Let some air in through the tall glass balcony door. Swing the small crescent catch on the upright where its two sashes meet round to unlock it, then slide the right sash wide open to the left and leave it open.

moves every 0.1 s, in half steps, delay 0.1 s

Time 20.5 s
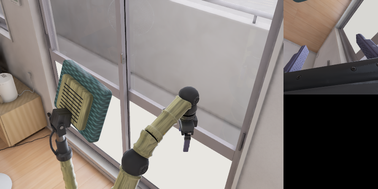C537 R544728471500600500495500600110e494708424

hold
R500496500
R500490500e500492500
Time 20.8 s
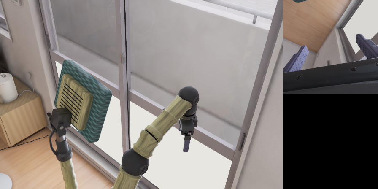C537 R544728471500600500495500600110e494708424

R500484500e498480498
R500474498e498470498
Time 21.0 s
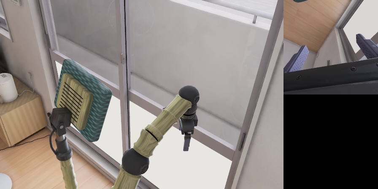C537 R544726471500600500495500600110e494706424

R500466500e500464498
R500458500e500460500
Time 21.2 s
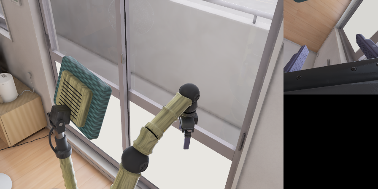C537 R544724471500600500495500600110e494705424

R500452500e505462503
R500448500e508466507
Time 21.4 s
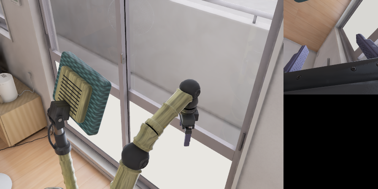C537 R544717471500600500495500600110e494698425

R500454500e505462503
R498458500e500458500
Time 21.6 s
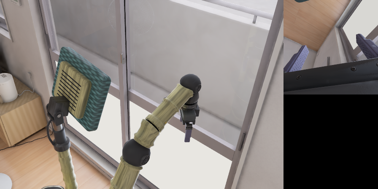C537 R544713471500600500495500600110e495697425

R500456498e500458502
R500458500e498458500
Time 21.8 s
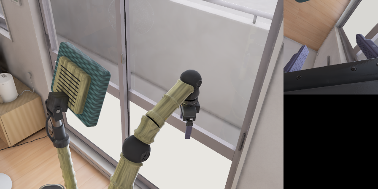C537 R544709471500600500495500600110e495692425

R500460500e500458498
R500458500e500460500
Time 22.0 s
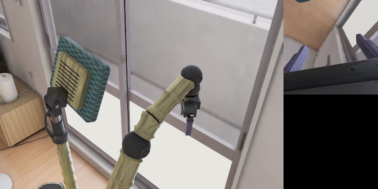C537 R544704471500600500495500600110e495687425

R500458500e500460500
R500458500e500458500
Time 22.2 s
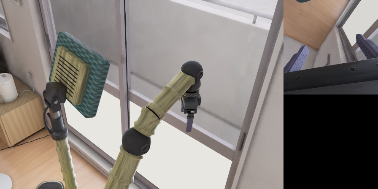C537 R544699471500600500495500600110e495683425

R500458500e500458498
R500456500e500458500
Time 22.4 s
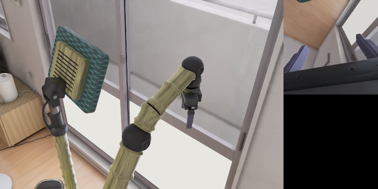C537 R544695471500600500495500600110e495678425

R500456500e500458500
R498460500e498456498
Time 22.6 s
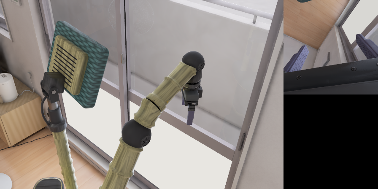C537 R544689471500600500495500600110e495671425

R500458498e498458498
R500456498e500460500
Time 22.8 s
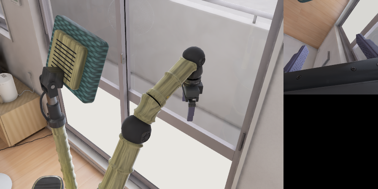C537 R544684471500600500495500600110e495667425

R500460500e500460500
R500462500e500460500
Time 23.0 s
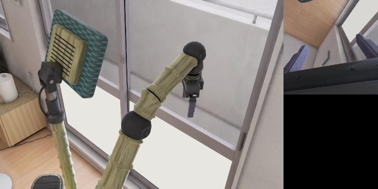C537 R544681471500600500495500600110e495665425

R500460500e500460500
R500460500e498458498
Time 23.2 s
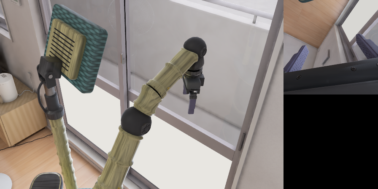C537 R544677471500600500495500600110e495660425

R500458500e500458500
R498458500e500458500
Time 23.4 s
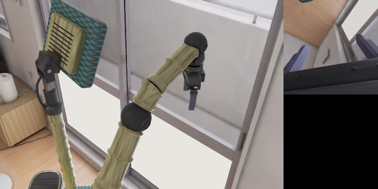C537 R544672471500600500495500600110e495656425

R500460500e500458498
R500458500e500458500
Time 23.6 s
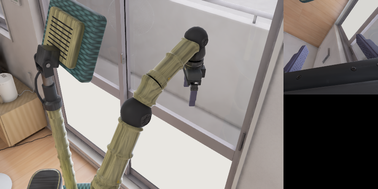C537 R544668471500600500495500600110e495651425

R500460498e498456498
R500466500e493454495
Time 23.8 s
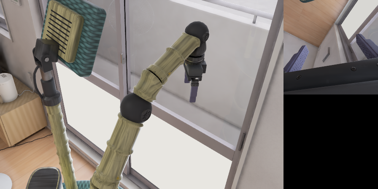C537 R544663471500600500495500600110e495646425

R498474500e492460493
R498484500e495476495
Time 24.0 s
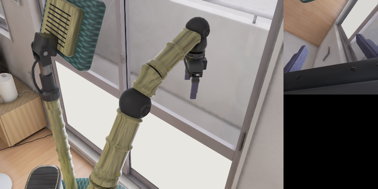C537 R544660471500600500495500600110e494641425

Re500492500
hold
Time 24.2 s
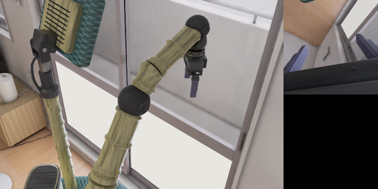C537 R544659471500600500495500600110e494638424

R500498500
hold
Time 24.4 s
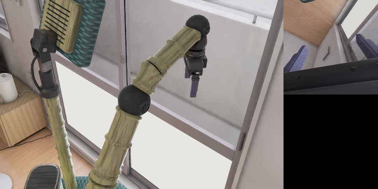C537 R544659471500600500495500600110e494638424

hold
R493508516509492492500
R485518538519482484500
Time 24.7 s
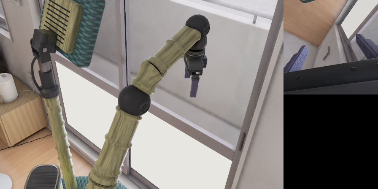C537 R544659471500600500495500600110e494638424

R467528558523478481500
R457540577523478481500
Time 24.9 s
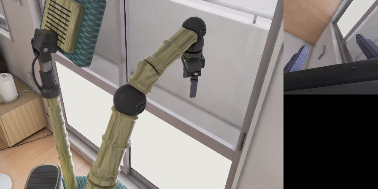C537 R541662477507599509487492599110e486634419

R455546587523478481500
R455546589523478483500
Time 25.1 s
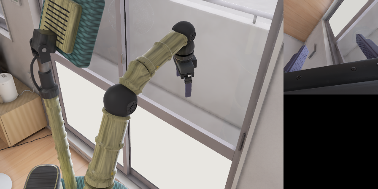C537 R536667485512598518478486596110e481632416

R453544588523478483500
R453544588523480481500
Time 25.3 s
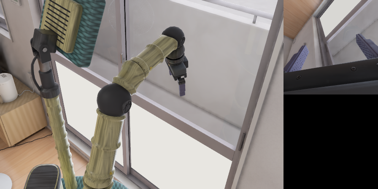C537 R533670493516596524471481594110e479631415

R453544588525480481500
R453542588525478481500
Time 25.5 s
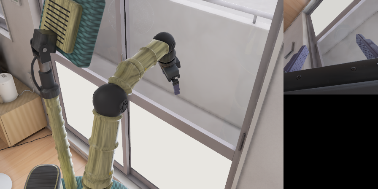C537 R528675502520592533462476589110e476631415

R451542588523478481500
R451544590523478481500
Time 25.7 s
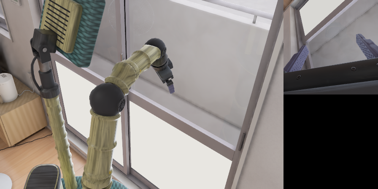C537 R523680511523587543454471584110e475631415

R451544590523478481500
R451542588523478483500
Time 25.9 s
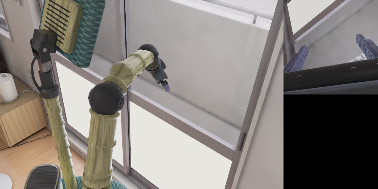C537 R517685521525582552445468577110e474631417

R451540588525478483500
R451540588525478481500
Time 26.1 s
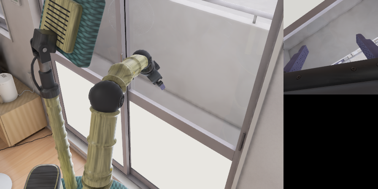C537 R512690531525575561437466569110e474632421

R451542588523478481500
R449542588523478481500
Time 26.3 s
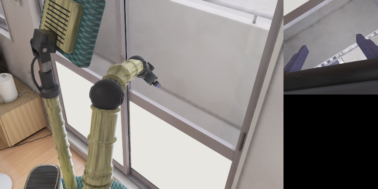C537 R505696542525566571427465559110e473635429

R449540588523478483500
R447540589523478483500
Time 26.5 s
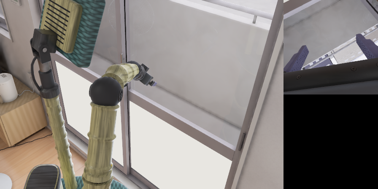C537 R502699549524560576422465552110e471636432

R449540588525480481500
R449538588525480481500
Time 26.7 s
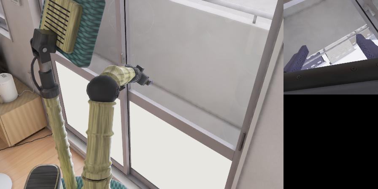C537 R496704559521552583416466542110e467640440

R449536588525478481500
R451538588523478481500
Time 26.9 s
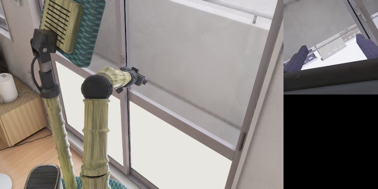C537 R490708568518544588411469533110e461646449

R451538588523478481500
R449536590523478481500
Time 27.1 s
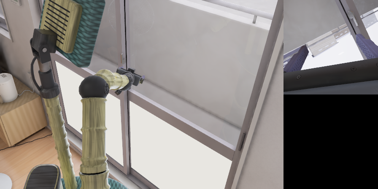C537 R485712578513535593406473523110e457653458

R451536590525478481500
R451534590525478481500
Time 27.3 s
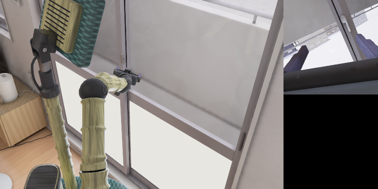C537 R480716588507527596403478513110e455661466

R456530583523478483500
R462522573523478483500
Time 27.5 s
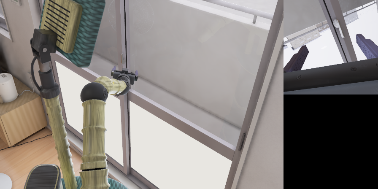C537 R474720597501518598401484504110e454672473

R475514554525478481500
R483506536523480483500
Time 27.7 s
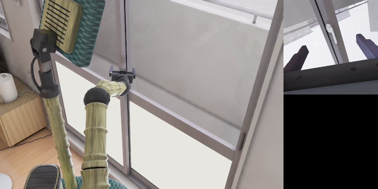C537 R470723605494510599401491494110e456682479

R492502518514488489500
hold
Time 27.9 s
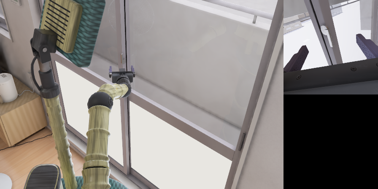C537 R468724610485501599401499485110e459691483

hold
hold
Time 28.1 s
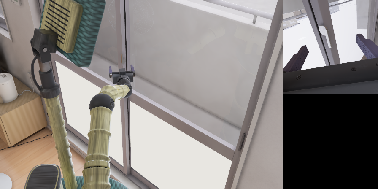C537 R468724610485500599401500485110e459691483

hold
R492486520502496502500
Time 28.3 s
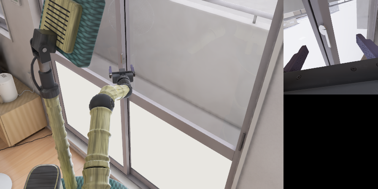C537 R468724610485500599401500485110e459691483

R482476541502492502500
R482474549504494501500
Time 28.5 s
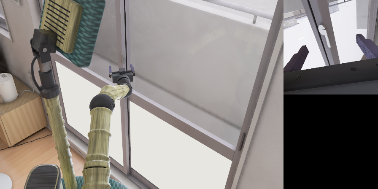C537 R467723612483499599401500483110e460693484

R485476546504498501500
R483480536504498501500
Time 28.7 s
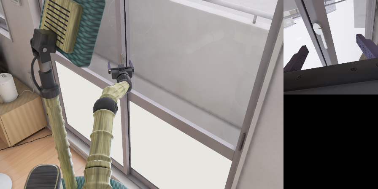C537 R465720619481497598402500481110e463703487

R483484528
R479488519
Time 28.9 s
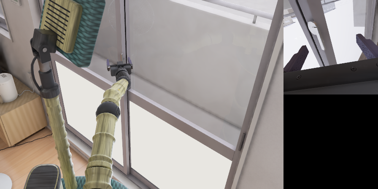C537 R463718622480496598402500480110e465707487

R476490511
R475492505
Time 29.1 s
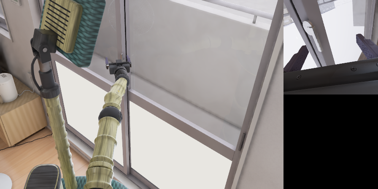C537 R461717624480496598402499480110e466713488

R476496503
R478498501e486502501
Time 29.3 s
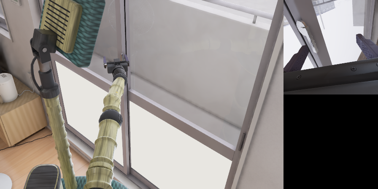C537 R459716625480496598402500480110e466717489

R480500500e483492497
R479502496e482470500
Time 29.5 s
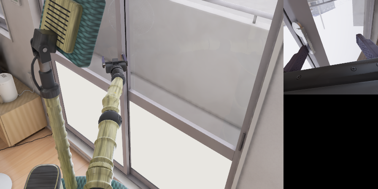C537 R457716625481496598402500481110e465718489

R476508493500498500500
R472516485
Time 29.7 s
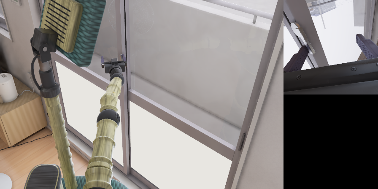C537 R455716624482496598402499482110e461713488

R472520481498498500500
R474526483496498499500
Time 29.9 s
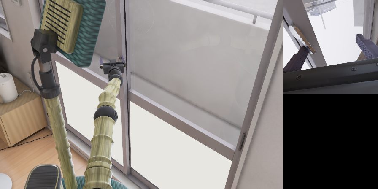C537 R453718623482496598402500482110e458707487

R478528484
R485534487496498501500
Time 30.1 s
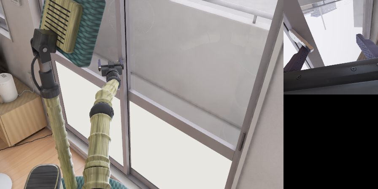C537 R451721621482498598402500482110e456705487

R490538492496498501500
R496542499496498499500
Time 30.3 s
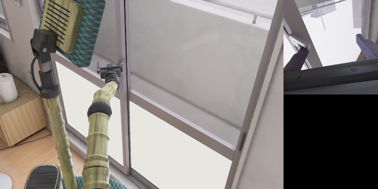C537 R449724620481499598402500481110e455704487

R503542504496500499500
R512540510496500499500
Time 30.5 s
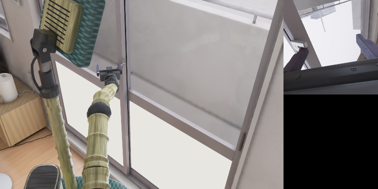C537 R449728620480500598402500480110e455706487

R515538513496500499500
R518530517496500501500
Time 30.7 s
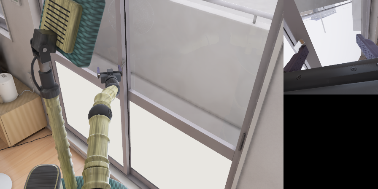C537 R450733621480502598402500480110e456710488

R518522517496500501500
R515516513
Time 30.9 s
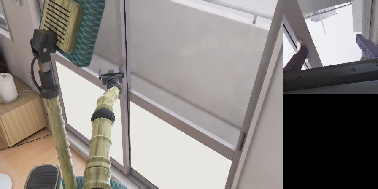C537 R451736623480503598402500480110e459716489

R511510506
R505506503
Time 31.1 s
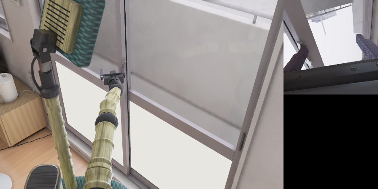C537 R453738624480504598402500480110e462723489

hold
hold
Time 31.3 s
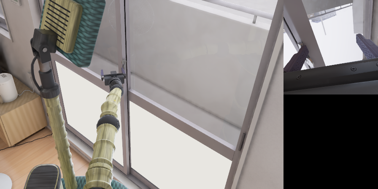C537 R454739624481504598402500481110e463726489

hold
hold
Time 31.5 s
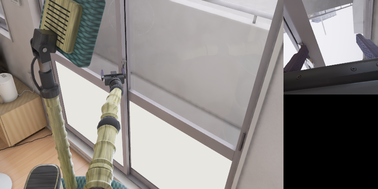C537 R454739625481504598402500481110e463727489

R500498498
R505498497500502500460
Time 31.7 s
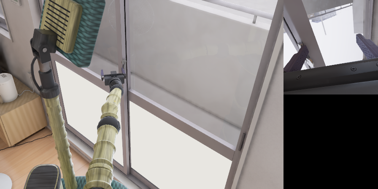C537 R454739625481504598402500481110e463727489

R508498488500506500460
R508502480500510500460e483418495
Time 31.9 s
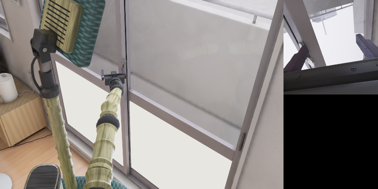C537 R455739624482504598402500482097e462724489

R512502469500510500460e484418493
R524506458500510500469
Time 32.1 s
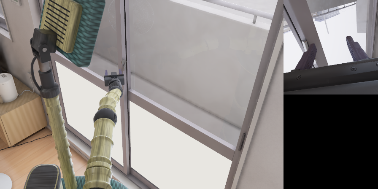C537 R455739621486504599401499486058e460715489

R534506448500512500500
R548506435500514498500
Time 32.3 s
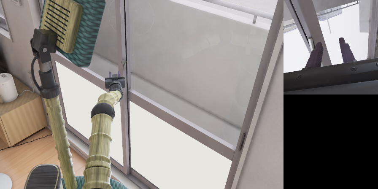C537 R459740616489504599401499489037e458706487

R562508426500516498500
R572512424500516500500
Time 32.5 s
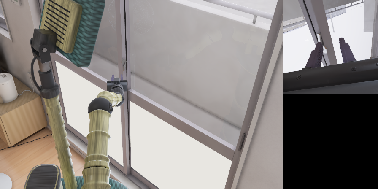C537 R464740609495504600400500495037e457698485

R576514425500516500500
R579514426500516500500
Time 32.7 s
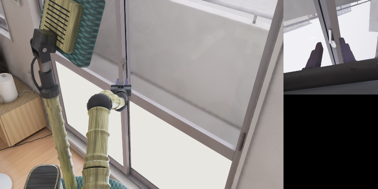C537 R472742600501504600400500501037e457691483

R579512428500514500500e510470488
R580512432502514500500
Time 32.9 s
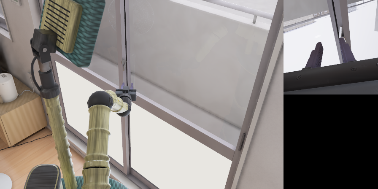C537 R481743592507504600400500507037e458686481

R580512434502516500500
R582514434500516500500
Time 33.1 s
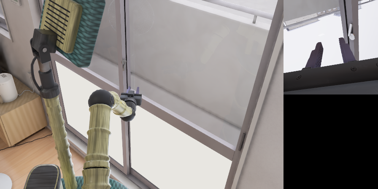C537 R489745585512503599401501512037e459684480

R584514433500514500500
R584514435500514500500
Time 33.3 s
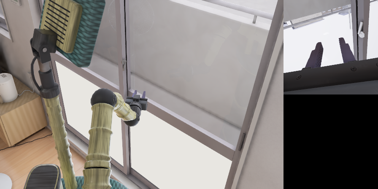C537 R498746577518503598402501518037e462682479

R585514437500516500500
R583512438502516500500e526500499
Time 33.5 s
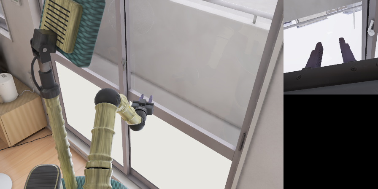C537 R508748570523503597403501523037e466681479

R584510435502516500500e528502498
R585512437500516500500e535506499
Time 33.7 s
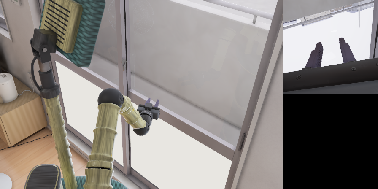C537 R517749563529502596404501529037e469680478

R587512439500516500500
R585512439502514500500
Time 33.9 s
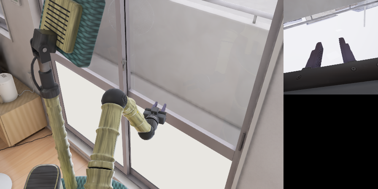C537 R527750557535503594406501535037e472681478

R585512437502514500500
R587510437500516500500
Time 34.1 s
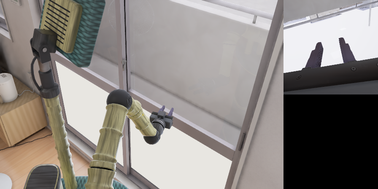C537 R536752550540502592408500540037e477681478

R587510439500516500500e540510496
R587510439500516500500e540514496
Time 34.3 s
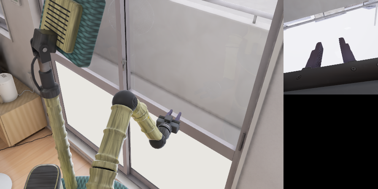C537 R546753543546502589411500546037e483682477

R585510439502516500500
R587508439502516500500
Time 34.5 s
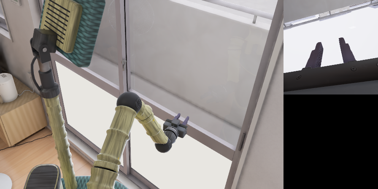C537 R555754537551502586414500551037e487684476

R587508439500516500500
R587506439500514500500
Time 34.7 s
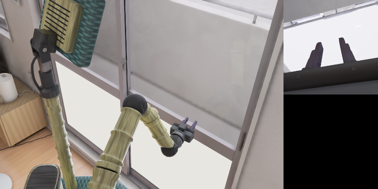C537 R565755530556501583417500556037e493685475

R587508439500514500500e547520488
R587508439500516500500
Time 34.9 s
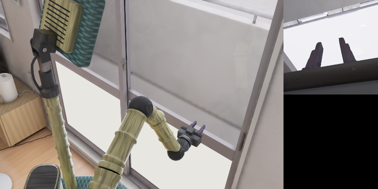C537 R575756523560501580420500560037e498686473

R586506441502516500500
R587504439502516500500
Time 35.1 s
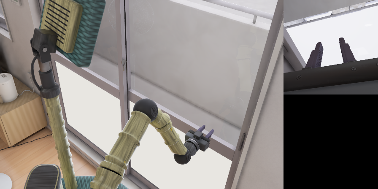C537 R587757515566501575425500566037e506690471

R587504439500516500500
R578502445500516500500
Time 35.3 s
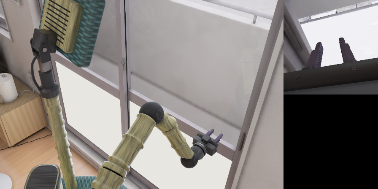C537 R597757509570501571429500570037e512691468

R563500452500514500500e528514486
R548500463500514500500
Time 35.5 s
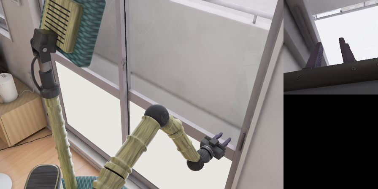C537 R603758505573500568432500573037e514692467

R532500475500516500500
R516498488
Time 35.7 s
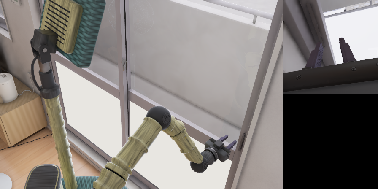C537 R607758501577501564436500577037e516694466

R505498497500504500500
hold
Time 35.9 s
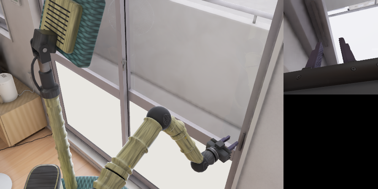C537 R609758500578500562438500578037e516694466

hold
R518496506500500498500
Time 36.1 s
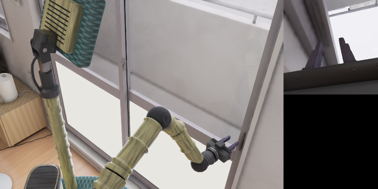C537 R609758500579501562438500579037e516694466

R537490513
R542492516
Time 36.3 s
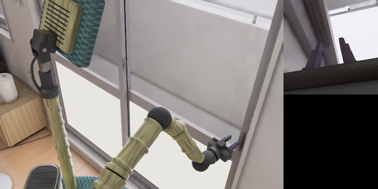C537 R611757501579500562438500579037e517694466

R536498517
R526500515
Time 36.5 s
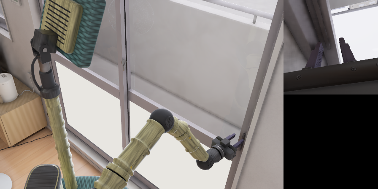C537 R616756503579500562438500579037e519695465

R517500515
R513500516
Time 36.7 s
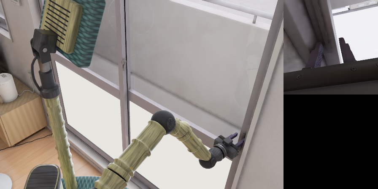C537 R619757505579500562438500579037e520697464

R511498514500502500500
R508498509
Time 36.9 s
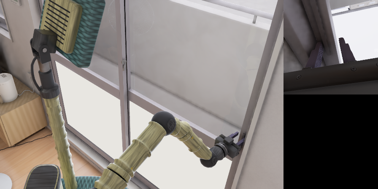C537 R620757506579500561439500579037e521698464

hold
hold
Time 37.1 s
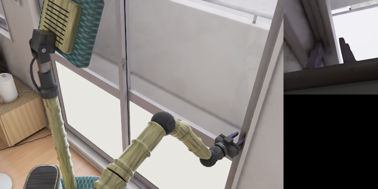C537 R620757506580500560440500580038e521698465

R501498514
R494496520500496500500
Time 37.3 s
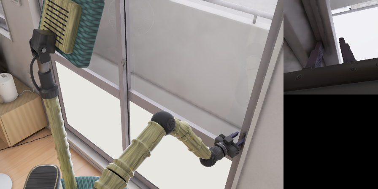C537 R620757506580500560440500580038e521698465

R480496531500494500500
R466496544502492498500
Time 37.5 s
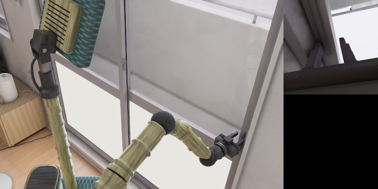C537 R619757506580501560440500580039e520698465

R451498557500490498500
R433498571500486500500
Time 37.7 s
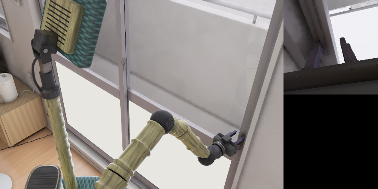C537 R617757508580500561439500580041e519698466

R420498584500484500500e455494530
R415498589498484500507
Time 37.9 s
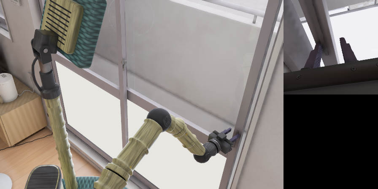C537 R611757514578500563437500578040e516696468

R411498592498482500500
R411498590498482500500
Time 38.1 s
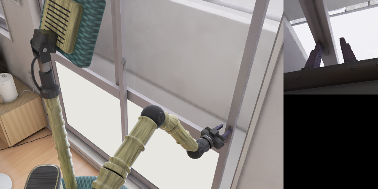C537 R602757521575501566434500575040e510696471

R413498590500484500500
R413498590500484500500
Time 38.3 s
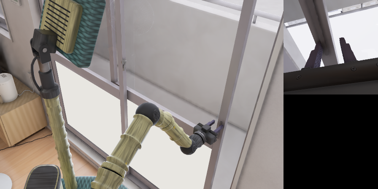C537 R594757529572501569431500572039e505694473

R412498588498484500500e450498523
R411498590498484500500e447498521
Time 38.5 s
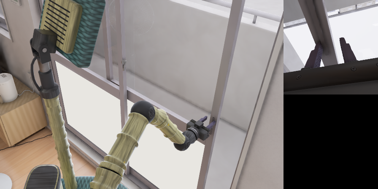C537 R585756536570501572428500570040e500694476

R411498590498484500500e453500518
R410498588498482500500e454500516
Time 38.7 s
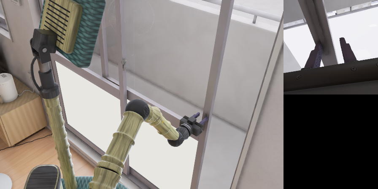C537 R574757546567502575425500567040e492694479

R410498588500482500500
R410498588500482500500
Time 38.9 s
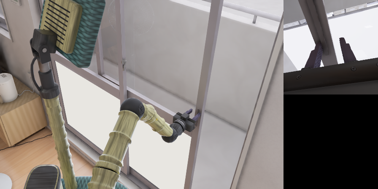C537 R568757551564503577423500564040e490694480

R410498588498482500500
R408498589498482500500
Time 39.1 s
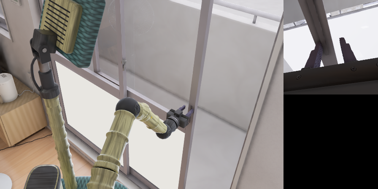C537 R560756559561503579421500561040e485694481

R408498589500482498500
R408498589500482498500
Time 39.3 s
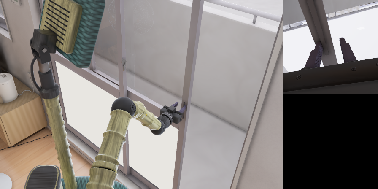C537 R549757568558504582418500558040e479695483

R410498586498482500500
R410498586498482500500
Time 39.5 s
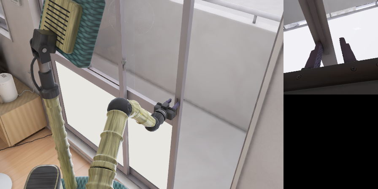C537 R540757576554504584416500554039e475697484

R411498584500482500500e464526512
R411498584500484500500
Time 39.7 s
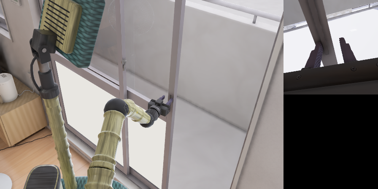C537 R533757581551505586414500551039e473698485

R411498584498484498500
R411498584498484498500
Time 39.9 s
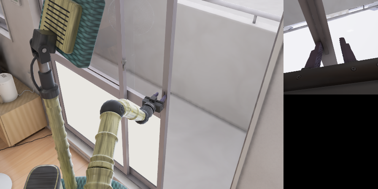C537 R525757589548505587412500548039e469701486

R411498584500484498500
R413498582500484500500
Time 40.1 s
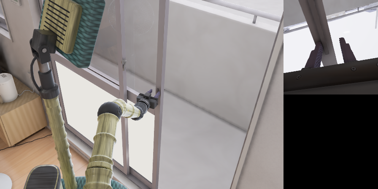C537 R516757597545506589411500545039e466704487

R418498576500484500500
R425498571500486498500
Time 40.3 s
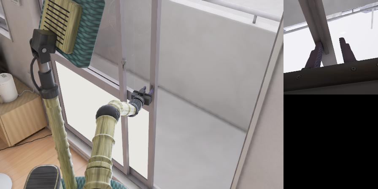C537 R505757606539506592408500539038e463712488

R435498563500488498500
R446498552500490500510
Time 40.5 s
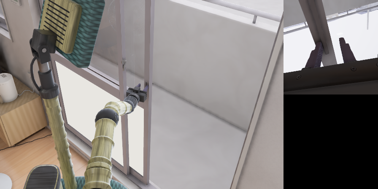C537 R498757612536506593407500536038e462718489

R458498542500492500500
R468498533500494498500
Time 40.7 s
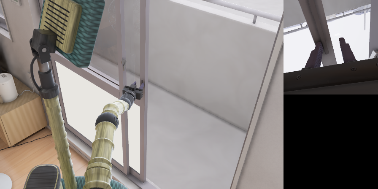C537 R493757616534507594406500534047e462721489

R485498524500496498490
R488498519500496500500
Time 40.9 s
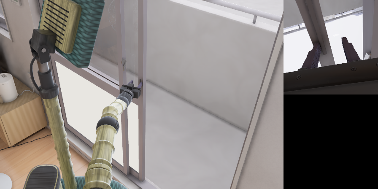C537 R491757618533507594406500533048e462727489

R491498514
hold
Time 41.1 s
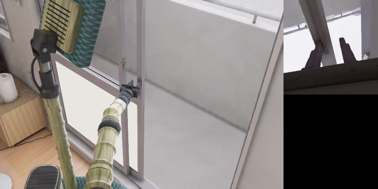C537 R490757619533507594406500533038e463730489

hold
hold
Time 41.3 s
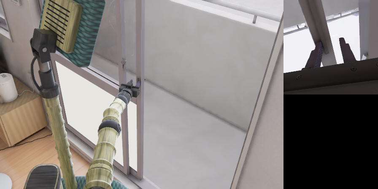C537 R489757620532507594405500532038e464732489

hold
hold
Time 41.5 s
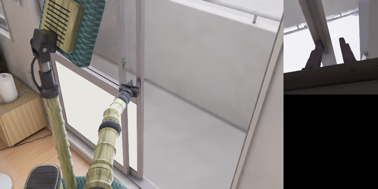C537 R489757620532507594405500532038e464732489

R496500493
R492498479
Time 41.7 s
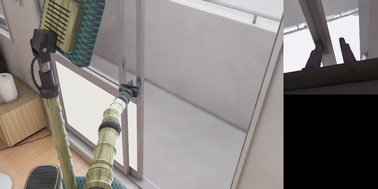C537 R489757620532507594405500532038e464732489

R484496462
R478498452e446422495
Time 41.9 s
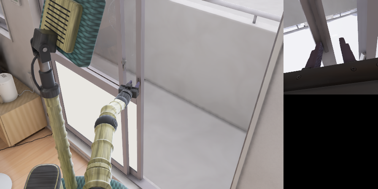C537 R488756617532507595405500532038e460725489

R472500443500500500540
R469500431500502500540
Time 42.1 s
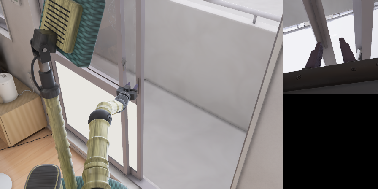C537 R485756611531507595405500531039e454716488

R468500417500502500540
R472500406500500500540e466420476
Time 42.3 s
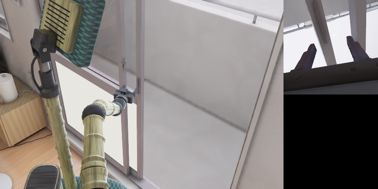C537 R481756603531507595405500531078e449708487

R476500405e495420477
R485500419e512436481
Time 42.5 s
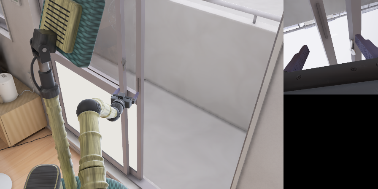C537 R477756590531507595405500531110e445694483

R492500440e507460486
R497500468e501482494
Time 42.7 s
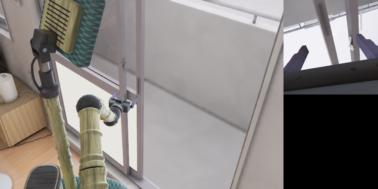C537 R477756583531507595405500531110e446689481

R498500490e500494498
hold
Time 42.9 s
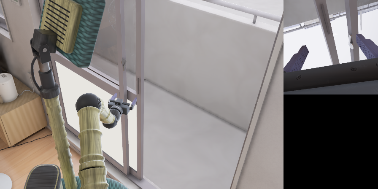C537 R476756582531507595405500531110e446689481

hold
hold
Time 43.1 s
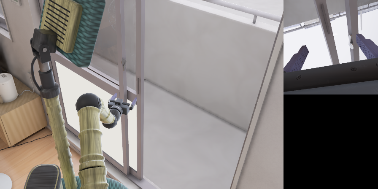C537 R476756582531507595405500531110e446689481

hold
hold
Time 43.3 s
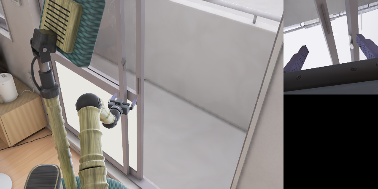C537 R476756582531507595405500531110e446689481

hold
hold
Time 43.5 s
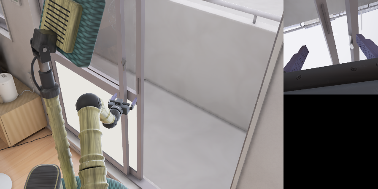C537 R476756582531507595405500531110e446689481

hold
hold
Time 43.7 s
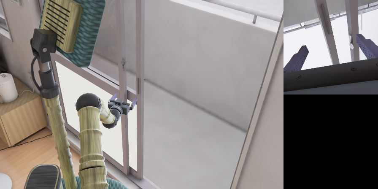C537 R476756582531507595405500531110e446689481

hold
hold
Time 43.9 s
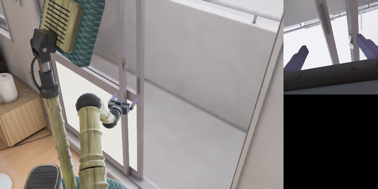C537 R476756582531507595405500531110e446689481

hold
hold
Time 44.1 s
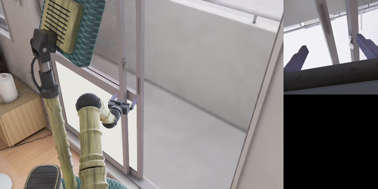C537 R476756582531507595405500531110e446689481

hold
hold
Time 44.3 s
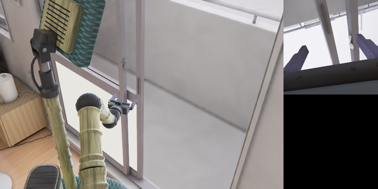C537 R476756582531507595405500531110e446689481

hold
hold
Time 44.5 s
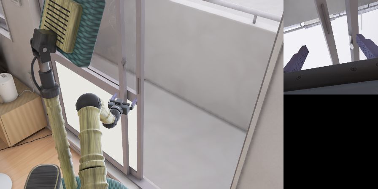C537 R476756582531507595405500531110e446689481

done
